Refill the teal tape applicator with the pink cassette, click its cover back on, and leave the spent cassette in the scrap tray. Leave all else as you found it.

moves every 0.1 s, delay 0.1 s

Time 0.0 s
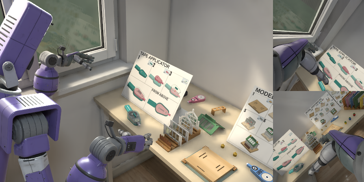C531 R497681464498540592598518494096t515488623i521606624m504606625r487607622e429711391 L441660580589546503503501400096t515512623i521394624m504394625r487393622e378707529

hold
Lm500502500
Li498500500m500519499r500511501
Li496500500m500544485r500542494
Li495500500m501555462r502563467
Lm502541456r503551448
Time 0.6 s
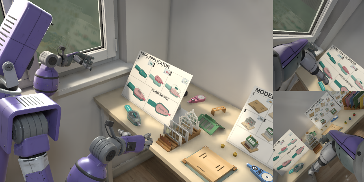C531 R497681464498540592598518494096t515488623i521606624m504606625r487607622e429711391 L441660580589546503503501400080t515512623i517394624m504439609r488437613e378707529

Li498500500m502518469r503523456
Lm501504487
Lm500501494r500500492
Lm500500496r500500496
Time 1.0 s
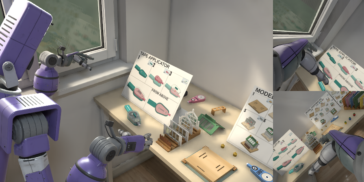C531 R497681464498540592598518494096t515488623i521606624m504606625r487607622e429711391 L441660580589546503503501400072t515512623i516395624m506456578r490460569e378707529

Rm500498500 Lm500500497
Ri498500500m500481499r500489501
Ri496500500m500456485r500458494
Ri495500500m502445462r502437467
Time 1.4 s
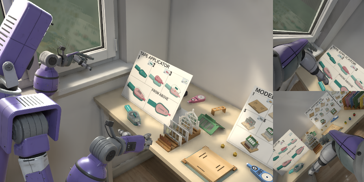C531 R497681464498540592598518494086t515488623i518605624m504572617r487577620e429711391 L441660580589546503503501400072t515512623i515395624m506456575r490460567e378707529

Rm502459456r503449447
Ri498500500m502482469r502478457
Rr501496479
Rm500499494r500499493
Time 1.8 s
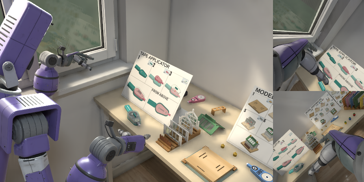C531 R497681464498540592598518494072t515488623i516605624m506543579r490540571e429711391 L441660580589546503503501400072t515512623i515395624m506456575r490460567e378707529

Rm500500495r500500495
B500499502
B501495506
B503490511
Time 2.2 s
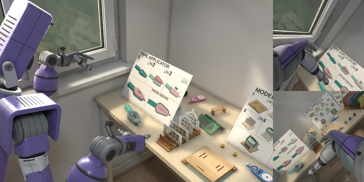C531 R498681465497540591598518496072t515488623i515605624m506543574r490540566e430711391 L440660581589546504505501400072t515512623i515395624m506456575r490460567e378707528

B504485517
B506480523
B507476528
B508472532
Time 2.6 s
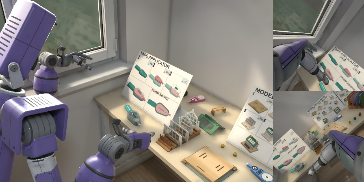C531 R503681469491540591598518501072t515488623i515605624m506543574r490540566e441711391 L439660581588546510511501401072t515512623i515395624m506456575r490460567e380707525

B508469535
B509466538
B510465541
B511464542
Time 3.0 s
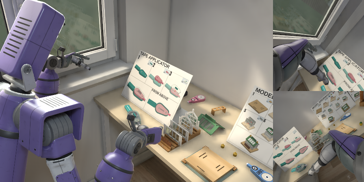C531 R513681477481540590598518513072t515488623i515605624m506543574r490540566e460711392 L436660581587546520522501402072t515512623i515395624m506456575r490460567e384707519

B511464542
B511463543
B511464542
B510465541
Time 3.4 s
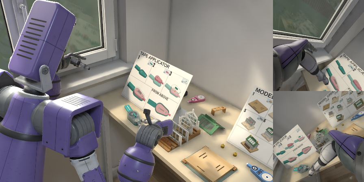C531 R523681488470540586595518525072t515488623i515605624m506543574r490540566e481711397 L434660581584546530534501406072t515512623i515395624m506456575r490460567e390707513

B509468538
B509471534
B508474530
B506478525
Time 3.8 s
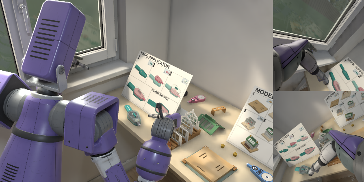C531 R531681499460540582592518536072t515488623i515605624m506543574r490540566e497711403 L431660581579546540544501410072t515512623i515395624m506456575r490460567e395707508

B504483520
B503487515
B502492509
hold
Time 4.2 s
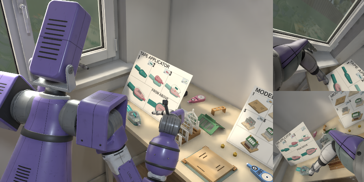C531 R533681502457540581590518539072t515488623i515605624m506543574r490540566e504711406 L430660581578546543548501412072t515512623i515395624m506456575r490460567e397707507

hold
hold
hold
hold
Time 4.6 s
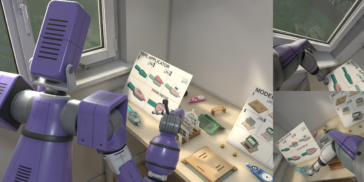C531 R532681502457540581590518539072t515488623i515605624m506543574r490540566e504711406 L430660581578546543548501412072t515512623i515395624m506456575r490460567e397707507

R494500511498497497500t500503501i500497501 L510508500500505501500t500497501i500503501e486503499
R487500522496493494500t500505501i500496501 L520517500500511503500t500491502i500508502e472505500
R482501530495491492500i500496501 L528525501500515504500t500489501i500511501e465504500
R480501533494490491500t500505501i500494501 L531527500500516504500t500489500i500512500e467501501
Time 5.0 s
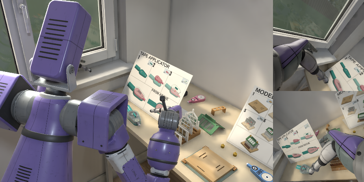C531 R528682510454547575588514546065t515492624i516601625m506543574r490540566e511709411 L437666580581549532536503407060t515504625i516403626m506456575r490460567e388708507

R480500534494490491500t500505501i500494501 L533528499500517504500t500490500i500511500e479500500
R480500535494490491500t500515502i500485502m500500498r500500498 L533528499500518504500t500489500i500512500e491500500
R479501535494490491500t500501500i500499500m500500501r501500500 L534528500500518504500t500487500i500513500e498499501
R479501534494490491500t500509501i500492501m500500499r500500499 L533528500500517504500t500489500i500512500
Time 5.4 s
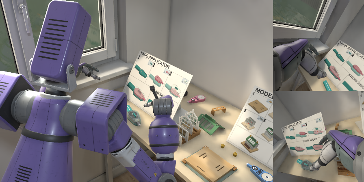C531 R519682525451560563582507558050t515502626i516590627m506543573r490540565e523704424 L452679579583555511511504401038t515491625i516418625m506456575r490460567e382708507

R479504534494489491500t500495499i500507499m500500501r500500501 L533528500500517504500t500490500i500512500
R480509534494489491500t500496499e507492537 L533529500500517504500t500491500i500512500
R480519534495490491500e499498533 L533531499500516504500t500491500i500512500
R480528532495490492500e493502527 L532532499500516504500t500490500i500512500e502492511
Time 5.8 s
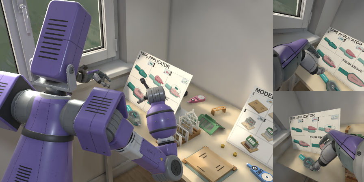C531 R510687539451572549572502569057t515498625i516596626m506543574r490540566e527700440 L466692578580560491487504401019t515479625i516433626m506457575r490460567e384706509

R481534529495491493500 L529531499500515504500t500489500i500505500e499489514
R482536528496492493500 L527531500500513503500t500489500i500505500e504490512
R483538527496492493500 L526531500500513503500t500493498i501509498m500500499r500500499
R484536525496492493500 L526529500500513503500t500499500i500502500m500500499e512489512
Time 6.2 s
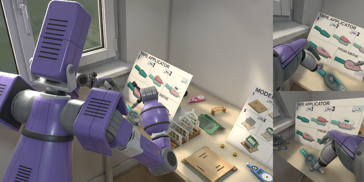C531 R502705552454581535562501579058t515497625i516597626m506543574r490540566e523702449 L478707577572564473464502407000t515466624i516444625m506456574r490460566e386702514

R485533523497493494500 L524526500500511503500t500497499i500503499e509486514
R486529521497494495500 L520523500500509503500t501487496i502510496m500500498r500499498e507486514
R489523516498496496500 L515517500500508502500t500499500i500498500m500500501r500500501e506487512
R492517511498497497500 L511513500500506501500t500499500i500501500m500500501r499500500e507491508
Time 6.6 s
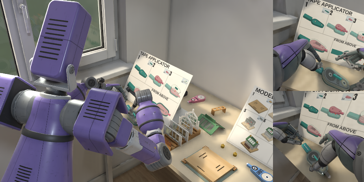C531 R498715559457586529556500583058t515497625i516597626m506543574r490540566e519703455 L485715577566566464452500412000t516461623i517448623m506456573r490460565e390696520

R496509506 L506507500t500504502i499494502r500500501
hold
hold
Lt500501500
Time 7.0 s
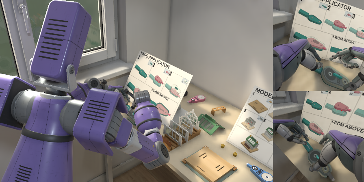C531 R497718560458587527555500584058t515497625i516597626m506543574r490540566e518703457 L487717576565567463450500413000t515464624i516443625m506456574r490460566e391695521

R500501501 L501501500
R498508502 L503508499
R496515503 L504516499
R496518503 L504519499
R498517502 L503517499501500501500
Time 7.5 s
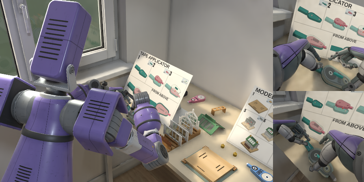C531 R496722561458586527554500584058t515497625i516597626m506543574r490540566e516704457 L488721576565567463450500413001t515465624i516442625m506456574r490460566e393696520

R499515501 L501515499
R500510500 L500510500
R500506500 L500506500
R500502500
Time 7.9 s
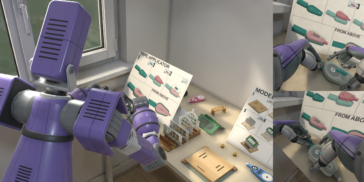C531 R495727562458586527555500584058t515497625i516597626m506543574r490540566e515705456 L489726576564567464450500413000t517465624i516442625m506456574r490460566e394697519

Lt498500500
Lt497500500i499499500
Rt500502500i500498500 L500503500
R501501500500499499500t500504500i500496500 L500506500
Rt500504500 L500509500t496500500i499498500
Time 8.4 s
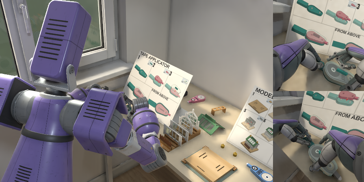C531 R495728562458587527554500584055t515499625i516595626m506543574r490540566e515705455 L489726576565567464450501413000t517465624i516443625m506456574r490460566e394697519

R501501501t500504500i500497500 Li499498501
R501501501t500504500i500497500 Lt495499500i499497501
Rt499504500i499497500 Lt494499500
Rt499504500i499497500 Li499496501
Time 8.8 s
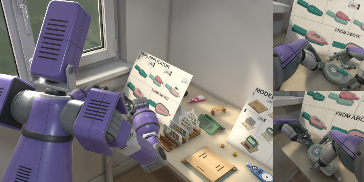C531 R495728562458587527554500584047t515505625i515591626m506543574r490540566e515705456 L489726576565567464450501413000t517465625i516443625m506456574r490460566e394697519

Rt500504500i500501500 Lt493499500
Rt500504500 Li499496501
L500509499t492500499
Ri500497500 Lt492500499i499495501
Rt501510500i500489501m500500498r500500498
Rt501518499i501481500m500500497r500500497 Lt491500499
R501499501t501519498i501480499m500500497
R501498501t500519498i501480499m500500497r500500497 Lt490500499
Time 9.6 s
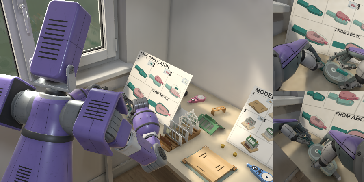C531 R495728562458587527554500584042t516509625i515589626m506543571r490540563e515705456 L489726576565567464451501413000t517465624i516443625m506456574r490460566e394697519

R501496501t500519498m500500497r500500497 Li499494502
R500494501i501480499m500500497 Lt489500499
R500493500m500500497r500500497
R500494500 Lt489500499
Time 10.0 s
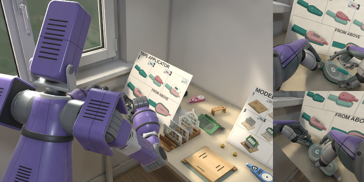C531 R495726561458587527554499584042t514510625i515589626m506543568r490540560e516704456 L489726576565567464451501413000t516464624i516442626m506456574r490460566e394697519

R501493501m500500497r500501497e499500502 Li498495501
R501492501 Lt489500499
R500494501m501500497r500501498
Lt489501499
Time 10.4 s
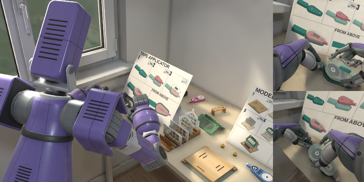C531 R496723561458587527554500584042t514510625i515589626m506544565r490541557e516704457 L489726576565567464451501413000t516464624i516442626m506456574r490460566e394697519

Rt502519498m500501498r500501499 Lt488501499
hold
hold
Li499495500
R501501502
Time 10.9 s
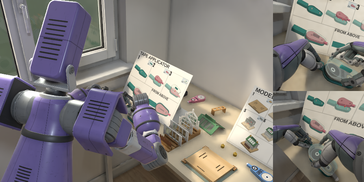C531 R495722561458587527554500584042t515510625i515589626m506544563r490542556e516704457 L489726576565567464451501413000t516464624i516441626m506456574r490460566e394697519

R501502503
Lt492501500i499498500
R500501501 Lt498495498i501506498m500500499r500500499
Lt500488496i502513496m500500497r500500497
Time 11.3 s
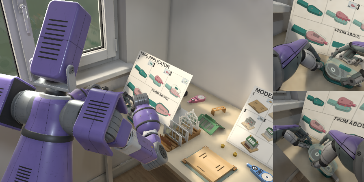C531 R496723562458587527554500584042t515510625i515589626m506545563r490542556e516704457 L489727576565567464450501413000t517463624i516442624m506456574r490460565e394697519

Lt500482493i503519493
R503496499 L499501499m500500497r500500497
R508487495500501500500 L499489499m500500497r500500497
R517480489 L500481498500501501500t499490496i502510496m500500497
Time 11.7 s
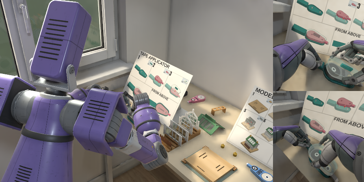C531 R497720561459587527554500584042t515510625i515589626m506545563r490542556e517703457 L488726576564567463451500413000t517458622i517448623m506456570r490460562e393697519

R527477481500502500500 L502480497502503502500t500491497i502509497m500500497r500500497
R531478479500503500500e519491482 L503486495504507503500t498507502i499494502m500500502r500500505
R492506506500499500500 L500504501499499499500m500499504
Lt498506502
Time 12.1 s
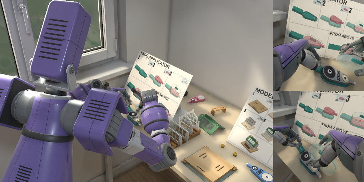C531 R501717558458587527555500584042t515510625i515589626m506545563r490542556e522701453 L489722575563568463449500414000t516463624i516443625m506456572r490460565e393696520

Lm500500502
R500500500 Lm500500501
Lm500501501
R502499498 L500499499m500501501
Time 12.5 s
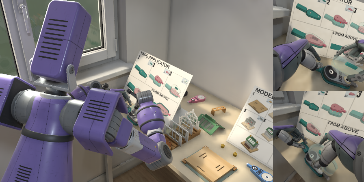C531 R501717559459587528555499584042t515510625i515589626m506545563r490542556e520702455 L489722576564568463450500414001t515465625i516442625m506456573r490460566e393696520

R511492491500502500500 L500495499501501501500
R520486484500503501500 L501492497502504502500m500500501
R522485483499502501500 L504492494504508504500
R521486485 L505495492507512506500
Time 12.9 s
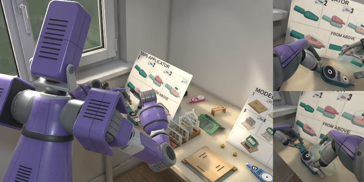C531 R507712553459587529557500582042t515510625i515589626m506545563r490542556e525699450 L489720574559571462444501417001t515465625i516442625m506456574r490460566e394695521

R518487488500501500500e510495490 L506496492508514507500
R517487489500502500500 L506497491508514507500
R516488489 L506498491507514507500
R517487489500501500500 L507498490508515507500
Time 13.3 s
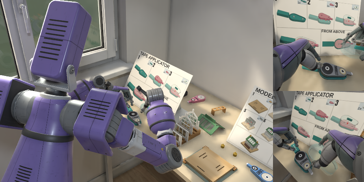C531 R515706548460587530559500581042t515510625i515589626m506545563r490542556e529697446 L491719570543581460428504430001t515465625i516442625m506456574r490460566e397690524

R517488489500502500500 L507498491508514507500
R517488489 L506498490508514507500
R516489489500501500500 L505498491507513507500
R515489489500501500500 L506498491507513507500
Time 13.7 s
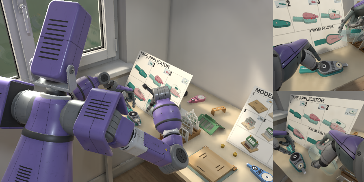C531 R522701543460587531561500580042t515510625i515589626m506545563r490542556e534693441 L493718566526589463415503447001t515465625i516442625m506456574r490460566e402685527

R514490491e505495493 L505498492506512506500
R512491492499501500500 L505498493505510505500
R509493494 L503499495504508504500
R506495496500501500500t500519498m500501500r500501500 L502500496503505503500
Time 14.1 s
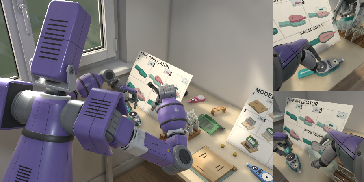C531 R527697540461587531562500579042t515510625i515589626m506545563r490542556e536690438 L495718564514593467408500461001t515465625i516442625m506456574r490460566e406681528

R503498498 L501500498502502501500
L501499499501501500500
L500500500
hold
hold
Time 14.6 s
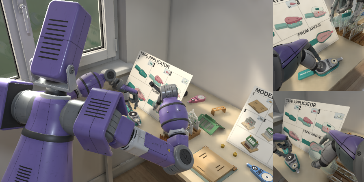C531 R528697539461587531562500578042t514510624i515589626m506545563r490543556e536690438 L495718563512594468407500463001t515465625i516442625m506456574r490460566e406681528

hold
R500500499
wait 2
L501504498t500502500i500498501
L502509496t500507500i499493501
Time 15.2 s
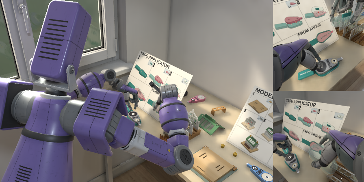C531 R528697539461587531562500578042t514510624i515589626m506545563r490543556e536690437 L495718563513594468407500463001t515465625i516442625m506456574r490460566e406681528

Rt502518498 L503512495t500513500i499488500
L503513495500499500500t500516500i499484500
L502512496t500518500i500482500
L501512497t500515500i500485500
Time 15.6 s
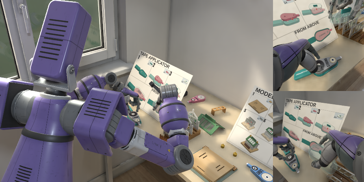C531 R528697539461587531562500578043t514510624i515589626m506545563r490543556e536690437 L496723561513594468407500462022t515479625i515427626m506456574r490460566e407684526

L500510499
L500509500
L500507500
L500505500
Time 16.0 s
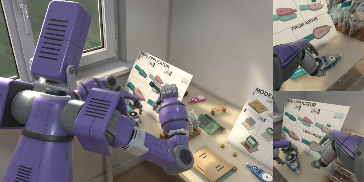C531 R528697539461587531562500578043t514510624i515589626m506545563r490543556e536690437 L496727560513594468407500462040t515491625i515416626m506456574r490460566e407685525

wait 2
L500500500
hold
Lt500497500i500502500
Rt502518498i501482499 Lt500495500i500504500
Li500504500
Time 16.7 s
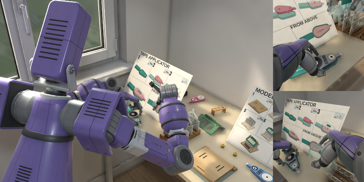C531 R528697539461587531562500578043t514510624i515589626m506545563r490543556e536690437 L496728560513594469407500462037t515489625i515417626m506456574r490460566e407685525

Rt502517499i501483500 Lt500496500i500505500
Rt502516499 Lt500497500i500505500
Lt500497500i500505500
Lt500497500i500506500
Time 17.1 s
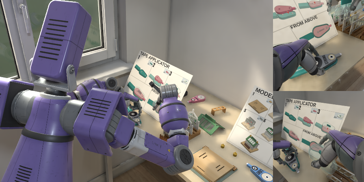C531 R528697539461587531562500578043t515510624i515589626m506545563r490543556e536690437 L496728560513594469407500462031t515485625i515423626m506456574r490460566e407685525

Li500503500
Lt501491499i501509499m500500498r500500498
Lt502484497i502515497m500500497r500500497
R500499500 L500499501t502482497i502517496m500500497
R502497500 L500489501t501481497i501519496m500500497r500500497
R504495499 L500477500m500500497r500500497
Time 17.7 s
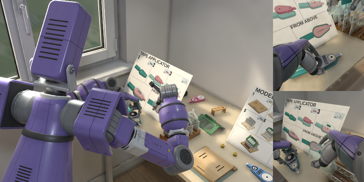C531 R528697539461587531562500578043t516510624i515589626m506545563r490543556e536690438 L496728561513594468407500462028t515484624i516425625m506456571r490460563e407685525

R506492499 L500465500i502518496m500500497
R508491499 L500459500m500500497r500500497
R509490500 L501452500e498480512
R508490500 L500450499m500500497r500499497
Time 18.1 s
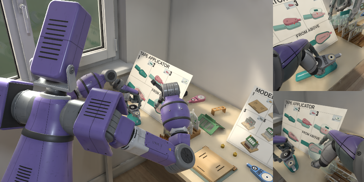C531 R531693539461587531562500578043t516510624i515589626m506545563r490543556e538688438 L496712561513594469407500462028t515484625i515425625m506456568r490459559e406679529

R508489499t500515499 L500449500
R509489499 L500452500m500500497
R509490499 L501451500r499499499
R509490499 L500450500
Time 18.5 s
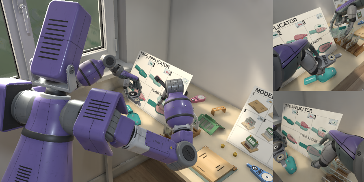C531 R534689538461587531562500578043t515510624i515589626m506545563r490543556e540685438 L496691561513594469407500462028t515484625i515425625m506456564r490458557e407669533

R508489499500499500500 L500450500m500499499r500499499
R508489500 L500451500
R509490500 L500451500
R508490499 L500454500
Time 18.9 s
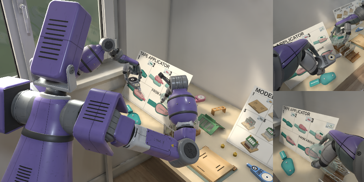C531 R538684538461587531561500579043t515510624i516589626m506545563r490543556e541682439 L496669561513594469407500462029t515484625i515425625m506455563r490457556e411657535

R507491499e501498503 L501457500
R506492499 L501463500
R505494500 L500472500
R504495500 L500479500
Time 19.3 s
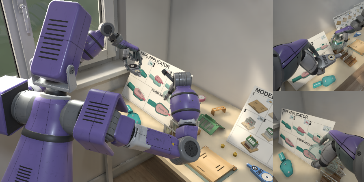C531 R541681538461587531561500579043t515510624i516589626m506545563r490543556e542681440 L496652561513594468407500462029t515484625i515425625m506455563r490457556e414645535

R502498500 L500489500
L500496500
hold
hold
B501501498
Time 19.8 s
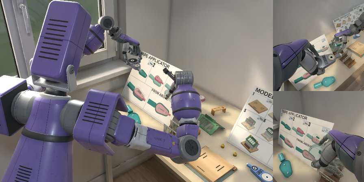C531 R542680538461587531561500579043t515510624i516589626m506545563r490543556e542680441 L496648561513594468407500462029t515484625i515425625m506455563r490457556e415643535

B504502493
B508504485
B512506476
B516508467
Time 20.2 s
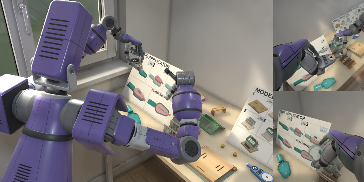C531 R545680536462587532565500576043t515510624i516589626m506545563r490543556e542680439 L501648561512594468406500466029t515484625i515425625m506455563r490457556e419643538

B520510459
B524511452
B527513447
B530514440
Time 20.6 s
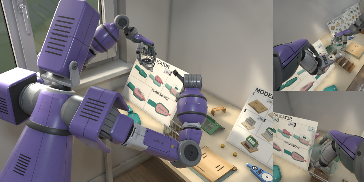C531 R558680529467587537575500567043t515510624i516589626m506545563r490543556e541680433 L518648560507594467402500479029t515484625i515425625m506455563r490457556e433643549

B533515434
B536516428
B538517425
B540518421
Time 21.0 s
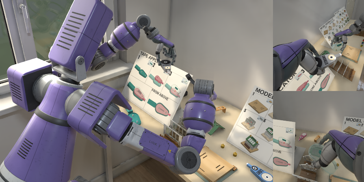C531 R577680513476587544588500547043t515510624i516589626m506545563r490543556e539680425 L545648552499594466400500503029t515484625i515425625m506455563r490457556e457643560

B541518418
B542518416
B542518418
B542519417
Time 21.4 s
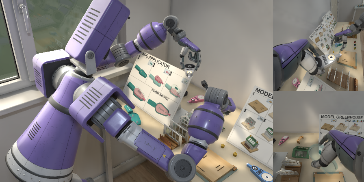C531 R591680494487587548596500527043t515510624i516589626m506545563r490543556e534680416 L568648539491594467403500525029t515484625i515425625m506455563r490457556e488643567

B541518419
B541518418
B539518421
B538517425
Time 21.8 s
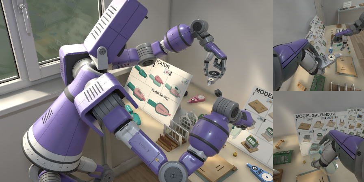C531 R601680471498587550600500503043t515510624i516589626m506545563r490543556e526680409 L590648521484594470412500547029t515484625i515425625m506455563r490457556e518643567

B536516429
B534515433
B530514439
B527513446
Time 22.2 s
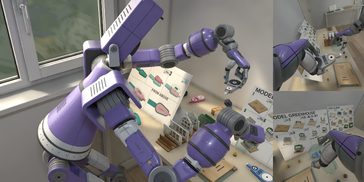C531 R605680450508587549599500483043t515510624i516589626m506545563r490543556e520680404 L604648501478594474423500564029t515484625i515425625m506455563r490457556e543643561

B524512451
B520510460
B516508468
B512506476
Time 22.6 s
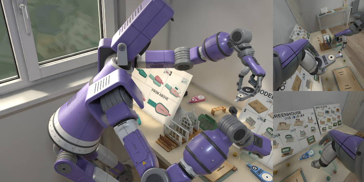C531 R606680436515587548595500470043t515510624i516589626m506545563r490543556e515680402 L612648487475594477433500574029t515484625i515425625m506455563r490457556e558643554

B508504484
B503502492
hold
hold
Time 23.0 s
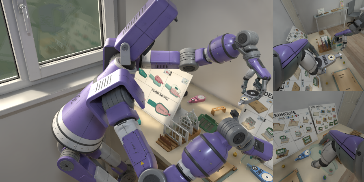C531 R605680434516587547595500468043t515510624i516589626m506545563r490543556e513680402 L612648484474594478434500575029t515484625i515425625m506455563r490457556e561643553

hold
hold
hold
hold
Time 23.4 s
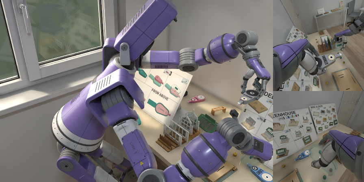C531 R605680434516587547595500468043t515510624i516589626m506545563r490543556e513680402 L612648484474594478434500575029t515484625i515425625m506455563r490457556e561643553

hold
L500500501
Rt502516499i500484500 L499501503500502500500
L497502508500505500500e501498509
L496502514500508500500e501496514
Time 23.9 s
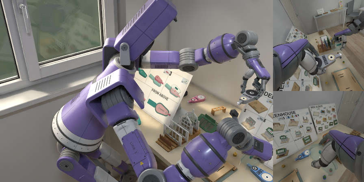C531 R605680434516587547595500468043t515510624i515589626m506545563r490543556e513680402 L611648486474594479437500577029t515484625i515425625m506455563r490457556e561643554

L495503520500511500500e500494520
L494504527500513500500e500492525
L493505534500515500500e498492530
L492505540500516501500e496489532
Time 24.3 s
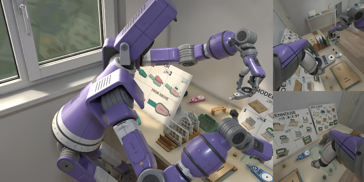C531 R605680434516587547595500468043t515510624i515589626m506545563r490543556e513680402 L609650497471594484452500588029t515484625i515425625m506455563r490457556e561640565

L491505548500517501500e494485536
L491503555500518500500e491483537
L490501558500517500500e490479535
Rt500515499e500500500 L489499557500514501500e487478533
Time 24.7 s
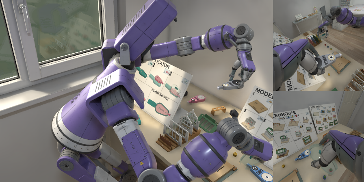C531 R605680434516587547595500468043t515510624i515589626m506545563r490543556e514680402 L605652519468594492475500597029t515484625i515425625m506455563r490457556e558633580

Re500499500 L489497555500512501500e486478529
L489496551500510501500e486478524
L489495546500508501500e487480520
L490494539500506500500e487483517
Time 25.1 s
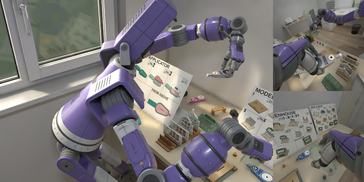C531 R605680434516587547595500468043t515510624i515589626m506545563r490543556e513680402 L600650544466594496491501600029t515484625i515425625m506455563r490457556e552624592

L491494533501504500500e488485514
L492495527501503500500e489487511
L494496521e493489507
L496498514500501501500e495494504
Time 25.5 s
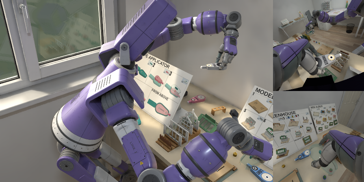C531 R605680434516587547595500468043t515510624i515589626m506545563r490543556e513680402 L597648554466594498495500600029t515484625i515425625m506455563r490457556e547619597

L498498506
hold
hold
L500500500
hold
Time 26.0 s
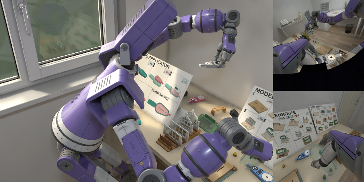C531 R605680434516587547595500468043t515510624i515589626m506545563r490543556e513680402 L597648555466594498495500600029t515484625i515425625m506455563r490457556e547618598

L501506500500501499500
L504520500501502497500
L508535500501503495500
L510545500501504494500e503516504
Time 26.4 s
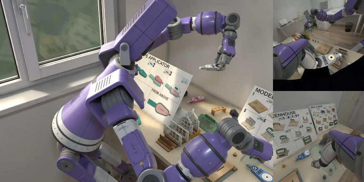C531 R605680434516587547595500468043t515510624i515589626m506545563r490543556e513680402 L599656555469595500498499600029t515484625i515425625m506455563r490457556e547622599

L511549499500504493500e502516504
L511550499500505492500
Rt500515499i502483500 L510549500501505492500
L510550501501505493500
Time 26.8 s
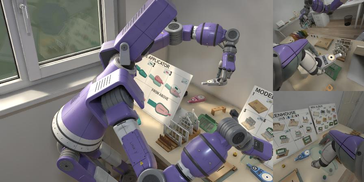C531 R605680434516587547595500468043t515510624i515589626m506545563r490543556e513680402 L603677555479598502505499600028t515484625i515425625m506455563r490457556e549630600

L506548505501506494500
L496542516501509496500e499516506
L486533527501513498500e494510511
L477524535502515501500
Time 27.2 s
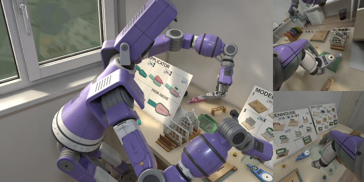C531 R605680434516587547595500468043t514510624i516589626m506545563r490543556e513680402 L603696562486599506518497598028t515484625i515425625m506455563r490457556e548638602

L473517538502516503500
L472515539502516504500
L472514539502516504500
L471515540502516504500e487503515
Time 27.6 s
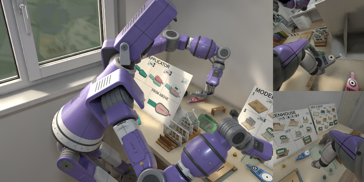C531 R605680434516587547595500468043t514510624i516589626m506545563r490543556e513680402 L591703579484598512541495591028t515484625i515425625m506455563r490457556e543641609

L471515539502516504500t502481496e488503514
L472514539502516504500e488503513
L472515539502516504500e487504513
Rt502515499i500483499 L472515539502516504500e488503512
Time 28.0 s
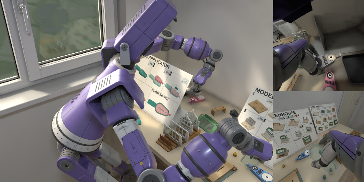C531 R605680434516587547595500468043t514510624i516589626m506545563r490543556e513680402 L579709596483597518562496578028t515483624i515425625m506455563r490457556e537642616

L471515539503516504500
L471514539503516504500
L473514537502515504500
L476513534502514503500
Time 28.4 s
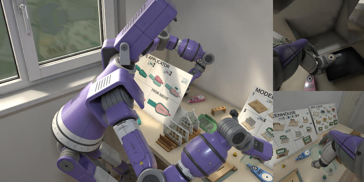C531 R605680434516587547595500468043t515510624i515589626m506545563r490543556e513680402 L567716613483595526579498562028t515483624i515425625m506455563r490457556e531644622

L480511527502511503500
L485508520501509502500
L490505515501506501500
L495502507
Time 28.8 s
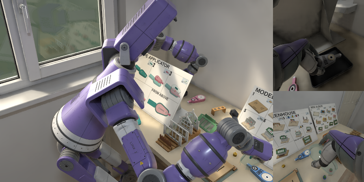C531 R605680434516587547595500468043t515510624i515589626m506545563r490543556e513680402 L560719623484594529587499550028t515483624i515425625m506455563r490457556e526645625

hold
L500500500
hold
L500503500501501501500
L501510499501502501500e506502496
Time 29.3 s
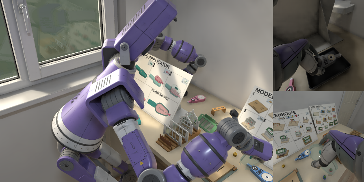C531 R605680434516587547595500468043t515510624i515589626m506545563r490543556e513680402 L559719624484594530587499550028t515483624i515425625m506455563r490457556e526646625

L502515498502503500500e507502495
L502516498e507504495
L500514499501501500500
L499512500
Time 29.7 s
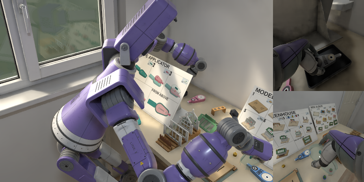C531 R605680434516587547595500468043t515510624i515589626m506545563r490543556e513680402 L560726623484593533588499547028t515483624i515425625m506455563r490457556e529647623

L500508500
hold
hold
Lt501484497i501515497
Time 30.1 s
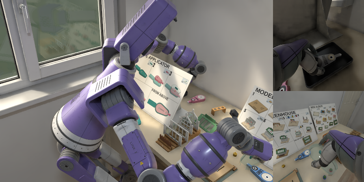C531 R605680434516587547595500468043t515510624i515589626m506545563r490543556e513680402 L560728623484593533588499547028t515483624i515425625m506455563r490457556e530648622

Lt500493499i500506499
Lt500501500i500499500
Lt500501500
Lt500502500i500499500
Lt500502500i500498500
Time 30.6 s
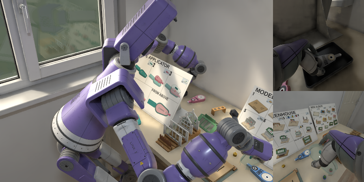C531 R605680434516587547595500468043t515510624i515589626m506545563r490543556e513680402 L560728623484593533588499547032t515486624i515423625m506455563r490457556e530648622

Lt500504500i500495500m500500501
Lt500506500i500493500m500501505r500502505
Lt500504500m500502507r500503506
Lm500501507r500502507
Lm500500506r500500505
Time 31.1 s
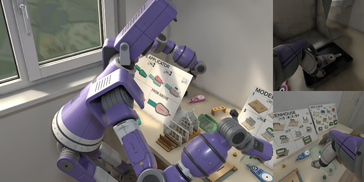C531 R605680434516587547595500468043t515510624i515589626m506545563r490543556e513680402 L560728623484593533588499547040t515491624i515416625m506457569r490460561e530648622

L500492500r500500504
L500482500
L500476500m500500501
L500476500
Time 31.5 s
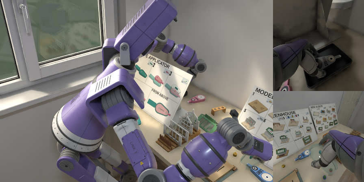C531 R605680434516587547595500468043t515510624i515589626m506545563r490543556e513680402 L560723623484593533588498547040t515491624i515416625m506456573r490460566e528646624

L500484500
hold
hold
L505495495499495498500
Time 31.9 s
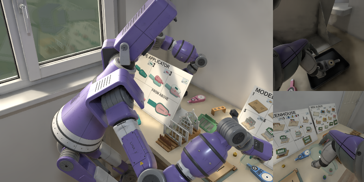C531 R605680434516587547595500468043t515510624i515589626m506545563r490543556e513680402 L560718623484593533588498547040t515491624i515416625m506456574r490460566e526644625

L509490490498489496500
L511487487498485494500
L512486486498484493500e497491502
L513485485498483493500e497492502
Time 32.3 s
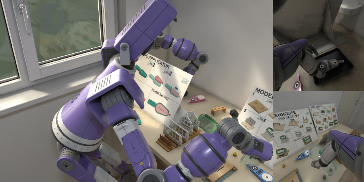C531 R605680434516587547595500468043t515510624i515589626m506545563r490543556e513680402 L564713618486595527577493563040t515491624i515416625m506456574r490460566e526642625

L513485484498483493500e495494503
L512486484497483493500
L513485484497483493500
L513485485497483493500
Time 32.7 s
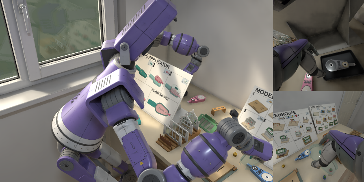C531 R605680434516587547595500468043t515510624i515589626m506545563r490543556e513680402 L569707611489597522560489579040t515491624i515416625m506456574r490460566e523640627

L512486485497483493500
L512488485498483493500
L512490487498483493500
L513497492497484493500
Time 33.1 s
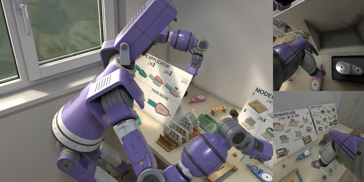C531 R605680434516587547595500468043t515510624i515589626m506545563r490543556e513680402 L575702604494598516537487592040t515491624i515416625m506456574r490460566e519639629

L513504496497483493500
L513511499497483493500
L513515501497483493500
L512517502498483493500
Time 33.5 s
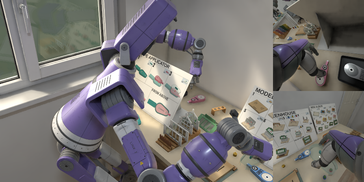C531 R605680434516587547595500468043t515510624i515589626m506545563r490543556e513680402 L581704603501599512512488599040t515491624i515416625m506456574r490460566e516641630

L512517503498483493500e492503504
L512517503498483493500
L513517503498484492500
L512517503498484492500
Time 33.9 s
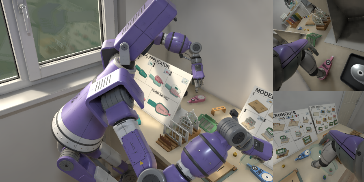C531 R605680434516587547595500468043t515510624i515589626m506545563r490543556e513680402 L586711604507599510485491599040t515491624i515416625m506456574r490460566e512643632

L512516502498483493500
L510515501498485494500
L509514502498487494500
L507510502498490495500
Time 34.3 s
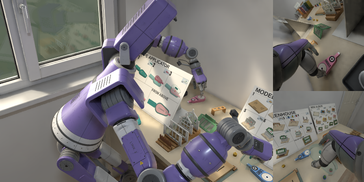C531 R605680434516587547595500468043t515510624i515589626m506545563r490543556e513680402 L592718604515598509462497593040t515491624i515416625m506456574r490460566e510645633

L505508501499493497500
L503504500500497498500
L501501500500499499500
L500500500
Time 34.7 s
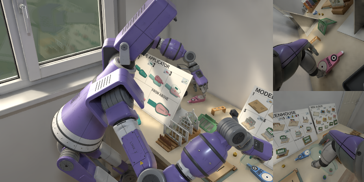C531 R605680434516587547595500468043t515510624i515589626m506545563r490543556e513680402 L594721605518598510454500589040t515491624i515416625m506456574r490460566e509646633

hold
L500501500
L498507500
L496513501500499500500
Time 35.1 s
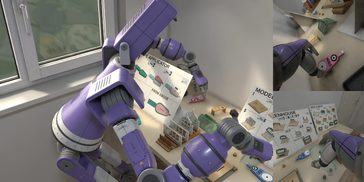C531 R605680434516587547595500468043t515510624i515589626m506545563r490543556e513680402 L593722605518598509454500589040t515491624i515416625m506456574r490460566e509646633

L497516501
L498515501
L499512500
L499509500
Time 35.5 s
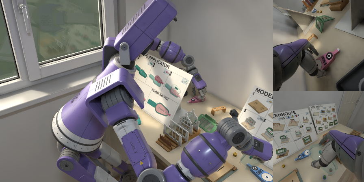C531 R605680434516587547595500468043t515510624i515589626m506545563r490543556e513680402 L592728605518598510453500588040t515491624i515416625m506456574r490460566e510648633

hold
L500501500
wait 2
Lt500495500i500505500
hold
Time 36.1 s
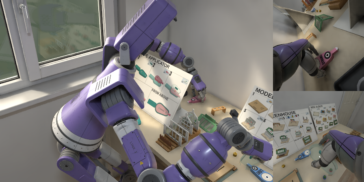C531 R605680434516587547595500468043t515510624i515589626m506545563r490543556e513680402 L592729605518598510453500588039t515491624i515417625m506456574r490460566e510649633

Lt500495500i500505500
Lt500496500i500505500
Lt500497500i500505500
Lt500497500i500505500
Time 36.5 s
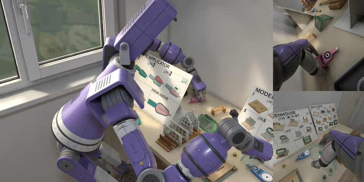C531 R605680434516587547595500468043t515510624i515589626m506545563r490543556e513680402 L592729605518598510453500588029t515485624i515425625m506456574r490460566e510649633

L500500501t500496500i500505500
Lt500497500i500503500
Lt501490499i501509499m500500498r500499498
L500498500t501484498i502515497m500500497r500500497
L500487499t501483497i502516496m500500497
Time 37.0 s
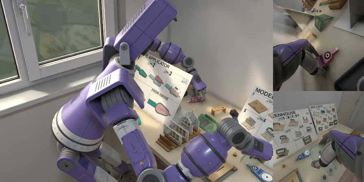C531 R605680434516587547595500468043t515510624i515589626m506545563r490543556e513680402 L592729605518598510453500588027t515483624i515426626m506456572r490459564e510649633

L501474496t501481497i502518496m500500497r500500497e494489503
L504465485m500500497r500500497e496485502
L508460473m500500497
L510460465500500500500m500500497r500500497
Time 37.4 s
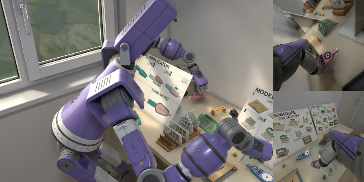C531 R605680434516587547595500468043t515510624i515589626m506545563r490543556e514680402 L594715599518598510453500588026t515483625i516426625m506456568r490460561e509644633

L510462463
L511462462m500500497r500499497
L511463462
L510463462
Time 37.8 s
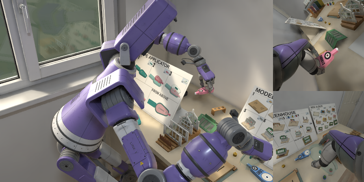C531 R605680434516587547595500468043t515510624i515589626m506545563r490543556e514680402 L598699583518598510453500588026t515483625i516426625m506456565r490459557e515639631

L510462463m500499498r500499499e519482489
L510462462e520478487
L510463463
L511463463t502482496r499499499
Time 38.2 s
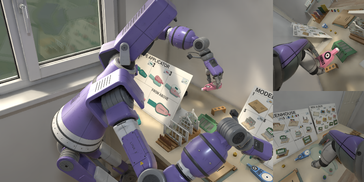C531 R605680434516587547595500468043t515510624i515589626m506545563r490543556e513680402 L603681565518598510453500588027t515483625i516426625m506455563r490458556e523631625

L511462462
L510463462
L510462462e521475475
L510463463
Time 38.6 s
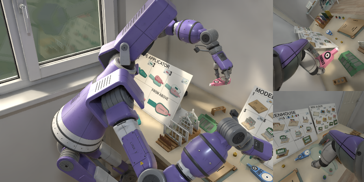C531 R605680434516587547595500468043t515510624i515589626m506545563r490543556e513680402 L607667551518598510453500588027t515483624i516426625m506455563r489457556e533621616

L510463464500500499500
L509467467
L508472472
L506477478
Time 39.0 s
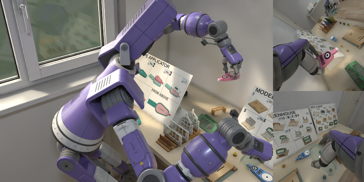C531 R605680434516587547595500468043t515510624i515589626m506545563r490543556e513680402 L611653536519598510453500588027t515482624i516426625m506455563r489457556e539614605

L505483483
L503491491
hold
hold
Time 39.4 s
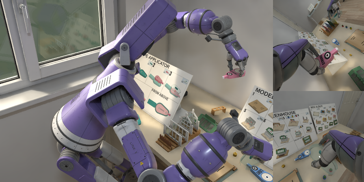C531 R605680434516587547595500468043t515510624i515589626m506545563r490543556e513680402 L612648532519598510453500588027t515482624i516426625m506455563r489457556e542611600

L500500500
hold
B498499503
B494496510
B489492520
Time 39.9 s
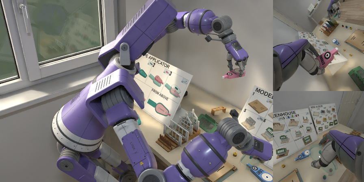C531 R605680435516587547595500468043t515510624i515589626m506545563r490543556e514680402 L612648532519598510453500588027t515482624i516426625m506455563r489457556e540611601

B482487532
L498499499 B476483542
Rt502516499i500484500 B471479551
B467475560
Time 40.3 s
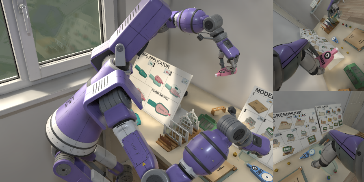C531 R604680443511587549598500478043t515510624i515589626m506545563r490543556e517680401 L600648542518598512444500583027t515482624i516426625m506455563r489457556e519611602

B463471567
B461469572
B459467577
B458467578
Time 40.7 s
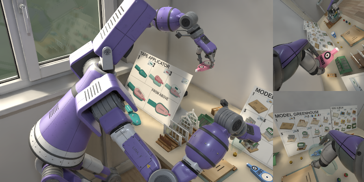C531 R599680460501587550600500498043t515510624i514589626m506545563r490543556e523680401 L575648556515598515428500569027t515482624i516426625m506455563r489457556e482612598

B457466580
B457466580
B458467578
B461470572
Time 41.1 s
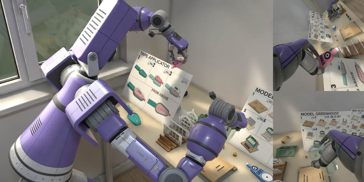C531 R588680480488587548597500525043t515510624i514589626m506545563r490543556e529680403 L540648566511598519412501548027t515482624i516426625m506455563r489457556e444612585

L502501502500500501500 B462471569
Rt500515499i502483500 B467474561
B471478554
B476482543
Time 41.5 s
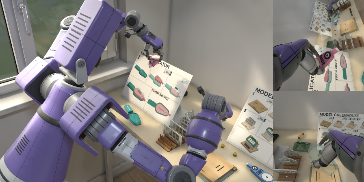C531 R578680492479587545591500541043t515510624i515589626m506545563r490543556e534680406 L516648568507598520405500533027t515482624i516426625m506455563r489457556e416611568

B481487533
B487491524
B493495513
hold
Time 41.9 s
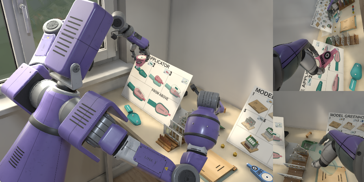C531 R572680497475587543587500549043t515510624i516589626m506545563r490543556e536680407 L504648567505598521403500524027t515482624i516426625m506455563r489457556e405611560

hold
hold
hold
hold
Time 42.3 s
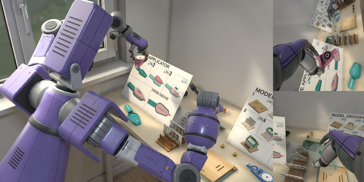C531 R572680497475587543587500549043t515510624i516589626m506545563r490543556e536680407 L504648568505598521403500524027t515482624i516426625m506455563r489457556e406611560

hold
hold
R489501509500497500500 L499516498500496500500
R478503518500495500500 L497532496500492500500
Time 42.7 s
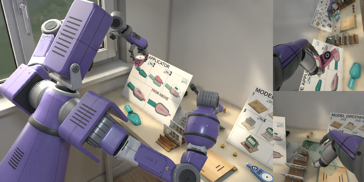C531 R571680498475587543586500551043t515510624i516589626m506545563r490543556e536681408 L503650567504598521402500521027t515482624i516426625m506455563r489457556e405612560

R471504525500493500500 L496543495500490500500
R468504528500492500500e499509521 L496548495500489500500e495506503
R466505529500492500500e498510524 L496551494500488500500e498505502
R465505529500492500500e497509523 L496551493500488499500e502506502
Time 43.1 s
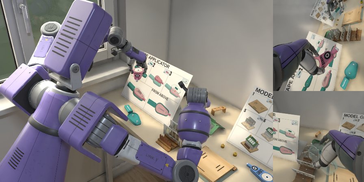C531 R557682510470587540580500560042t515510624i516589626m506545563r490543556e535684416 L502670565501598521400499505026t515482624i516426625m506455563r489457556e403615562

R466505529500492500500e497507523 L496550493500488499500
R467507529501492500500e495508525 L496550494500488500500
R470510529501492500500 L496550494500488500500
R471514529500492500500 L495552493500487500500
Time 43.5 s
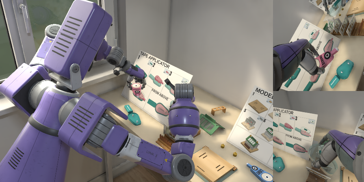C531 R543685522466587536572500569042t515510624i516589626m506545563r490543556e534687426 L500692562497598521401500487026t515482624i516426625m506455563r489457556e407620563

R474517529500493500500 L495551494500487500500
R476519528500493500500 L496549495500488500500
R479517525501494500500 L497542495500490499500
R481516522501495500500e490509517 L497538495500491499500e511524501
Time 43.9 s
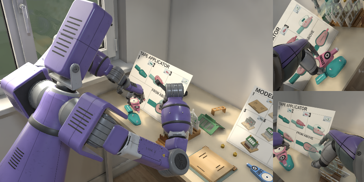C531 R533693534462587532565500576042t515510624i516589626m506545563r490543556e531690435 L498713560494598520404500470026t515482624i516426625m506455563r489457556e412633565

R486512517500496500500e491507514 L497529497500493500500
R490508512500497500500 L498521498500495500500
R494504506 L499512498500497500500
R498502502 L500504499
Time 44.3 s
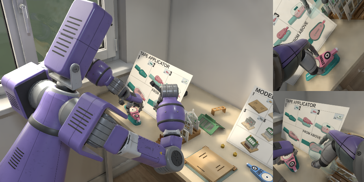C531 R528697540461587531562500579042t515510624i516589626m506545563r490543556e528692440 L497723558492598519407500463026t515482624i516426625m506455563r489457556e415639565

hold
hold
L500500500
L500502500
L501505500
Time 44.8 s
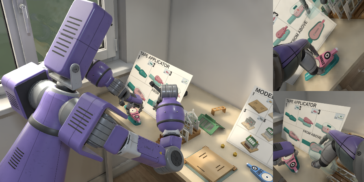C531 R528697540461587531562500579042t515510624i516589626m506545563r490543556e528692440 L497723558492598519407500463026t515482624i516426625m506455563r489457556e415640565

Rt502515499i500484500 L501506500
L500505500
L500505500
L500506500
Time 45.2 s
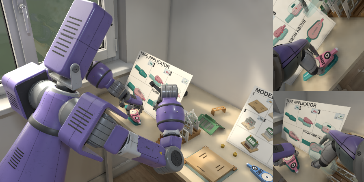C531 R528697540461587531562500579043t515510624i515589626m506545563r490543556e528692440 L497725558492598519407500463026t515482624i516426625m506455563r489457556e416641565

L500506500
L500506500
L500505500
L500504500
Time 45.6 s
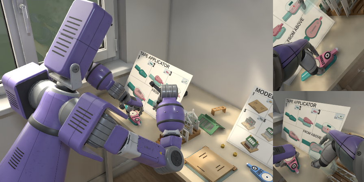C531 R528697540461587531562500579043t515510624i515589626m506545563r490543556e528692440 L497728558492598519407500463026t515482624i516426625m506455563r489457556e416643565

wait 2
Lt501488498i501512498
Lt500497500i500503500
Lt500501500i500499500
Lt500501500i500499500
Rt500515499 Lt500502500i500498500
Lt500502500i500498500
Lt500507500i500493500m500501503r500501502
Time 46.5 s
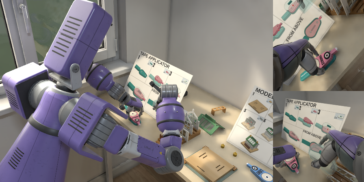C531 R528697540461587531562500579043t515510624i515589626m506545563r490543556e528692440 L497728558492598519407500463031t515485624i515423625m506455563r489457556e416644565

Lt500505500i500493500m500500506r501502506
Lm500500506r501502508
Lm500500506r501502506
L500496500m500501505r500500504
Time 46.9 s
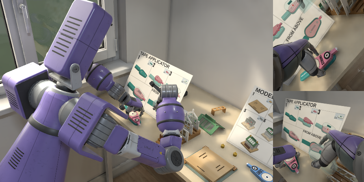C531 R528697540461587531562500579042t515510624i515589626m506545563r490543556e528692440 L497728558492598519407500463039t515490624i515417625m506456571r490460564e416644565

L500486500m500501504r500500503
R497501502 L500476503500501500500e494482501
R489506507500499500500 L500467511500504500500m500500501e489475501
R480512513500498500500 L499463519500507500500e484473501
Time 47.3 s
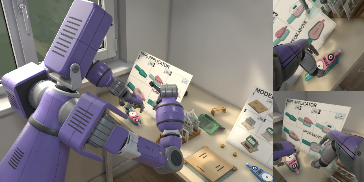C531 R526698541461587531561500579042t515510624i515589626m506545563r490543556e527693441 L497719560493598519406500465039t515490624i515417625m506457574r490460566e414637565

R473518518500498500500e494505507 L499464525500509500500e482474500
R468522521499497500500e484511517 L499467528500509500500e483476499
R467523522 L500472525500508500500
R466525522499498500500 L499478520500507500500
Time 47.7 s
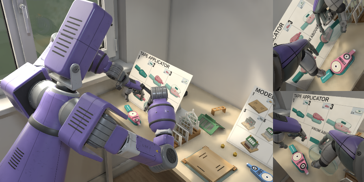C531 R511708551459587528558501581042t515510624i515589626m506545563r490543556e521697448 L497704572496598520402500479039t515490624i515417625m506457574r490460566e407627565

R469525521499497499500 L499482516500506500500
R470526519499497499500 L500486514500505500500e493497500
R474522517500498499500 L500489512500504500500e494502501
R477519515500498500500e490502511 L500491509500504500500e495503501
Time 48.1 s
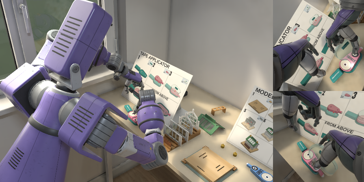C531 R499718559459588525554501584042t515510624i515589626m506545563r490543556e514700454 L497698578497598521401500486039t515490624i515417625m506457574r490460566e404625565

R482515511499499500500e499497508 L500492507e497501501
R488510507e503494506 L500494505500502500500
R494505504 L500497503
hold
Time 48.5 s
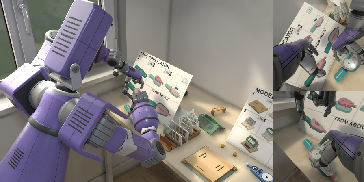C531 R495722562459588524554502584042t515510624i515589626m506545563r490543556e514699457 L497696580498598521401500489039t515490624i515417625m506457574r490460566e403626565

R500500500 L500500500
hold
R500500500500499499500
R499502500500499498500
R499505501501500497500
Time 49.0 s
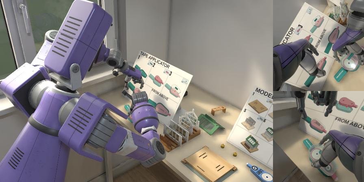C531 R495723562461589524554501584042t515510624i515589626m506545563r490543556e514699457 L497696580498598521401500489039t515490624i515417625m506457574r490460566e403626565

R499506501501500497500
R500506500
R500506500
R500506500
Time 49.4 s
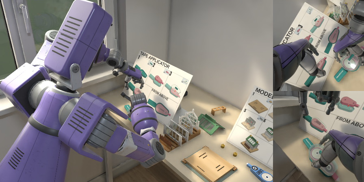C531 R495725562463589525553499584042t515510624i515589626m506545563r490543556e513700456 L497696580498598521401500489039t515490624i515417625m506457574r490460566e403626565

R500505500
R500505500
R500506500
R500506500
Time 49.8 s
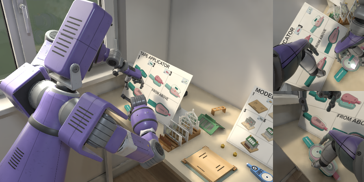C531 R495727562463589525553499584042t515510624i515589626m506545563r490543556e512700456 L497696580498598521401500489039t515490624i515417625m506457574r490460566e403626565

R500506500
R500506500
R500506500t499515499i501484500
hold
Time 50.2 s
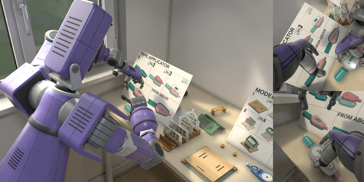C531 R495728562462589525553498585042t515510624i515589626m506545563r490543556e512700456 L497696580498598521401500489039t515490624i515417625m506457574r490460566e403626565

hold
R500500500500500500500
hold
hold
hold
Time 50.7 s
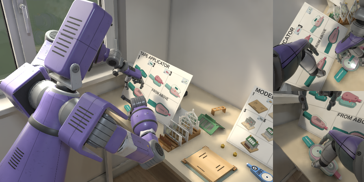C531 R495728562462589525553498584042t514510624i515589626m506545563r490543556e512700456 L497696580498598521401500489039t515490624i515417625m506457574r490460566e403626565

R500500500
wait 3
Rt500511499i501489500
Rt500503500i500497500
Rt500499500i500501500
Rt500499500i500501500
Rt500498500i500502500
Rt500498500i500502500
Rt500491500i500506500m500499502r500499502
Rt501491500m500498506r500499505
Ri500502500m500498507r500497507
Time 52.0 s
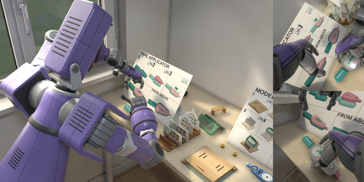C531 R495728562462589525553498585052t514503625i515596626m506545564r490542557e512700456 L497696580498598521401500489039t515490624i515417625m506457574r490460566e403626565

Ri500499500m500499507r500498506
R500498500m500500506r500499505
R501489500500500502500t500499500
R505478498501500504500
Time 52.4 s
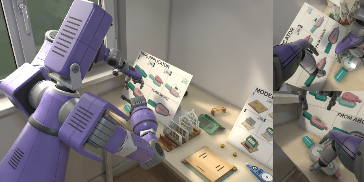C531 R495727562462589525553499585056t515499624i515596626m506543573r490540565e513700456 L497696580498598521401500489039t515490624i515417625m506457574r490460566e403626565

R516470490501501504500
R528468482501502503500
R535470478501503501500
R539473475500504500500e521490479
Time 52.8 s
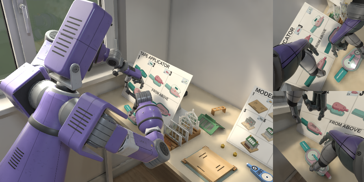C531 R503715557459587528555499583057t515498624i515596626m506543574r490540566e521696450 L497696580498598521401500489039t515490624i515417625m506457574r490460566e403626565

R537477476499504500500e518491479
R532481479500503501500e515491482
R526484483500502500500
R519488487500502500500
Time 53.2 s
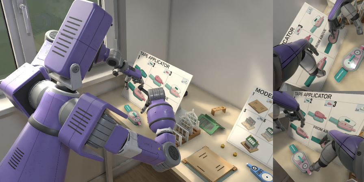C531 R518705547460586530560499580057t515498624i515596626m506543574r490540566e528692442 L497696580498598521401500489039t515490624i515417625m506457574r490460566e403626565

R511493493
hold
R500500501
hold
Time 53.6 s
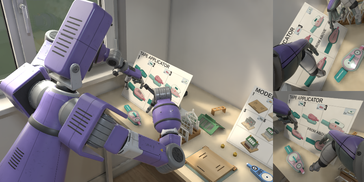C531 R522703545461587531561499579057t515498624i515596626m506543574r490540566e529691440 L497696580498598521401500489039t515490624i515417625m506457574r490460566e403626565

hold
hold
hold
hold
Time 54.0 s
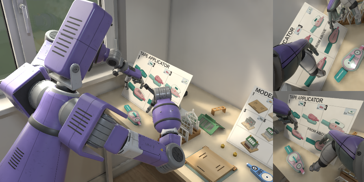C531 R522703545461587531561500579057t515498624i515596626m506543574r490540566e529691441 L497696580498598521401500489039t515490624i515417625m506457574r490460566e403626565

hold
hold
hold
hold
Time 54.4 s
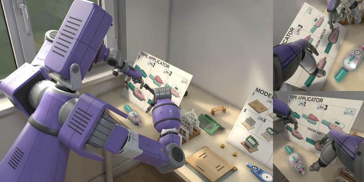C531 R522703545461587531561500579057t515498624i515596626m506543574r490540566e529691441 L497696580498598521401500489039t515490624i515417625m506457574r490460566e403626565

done
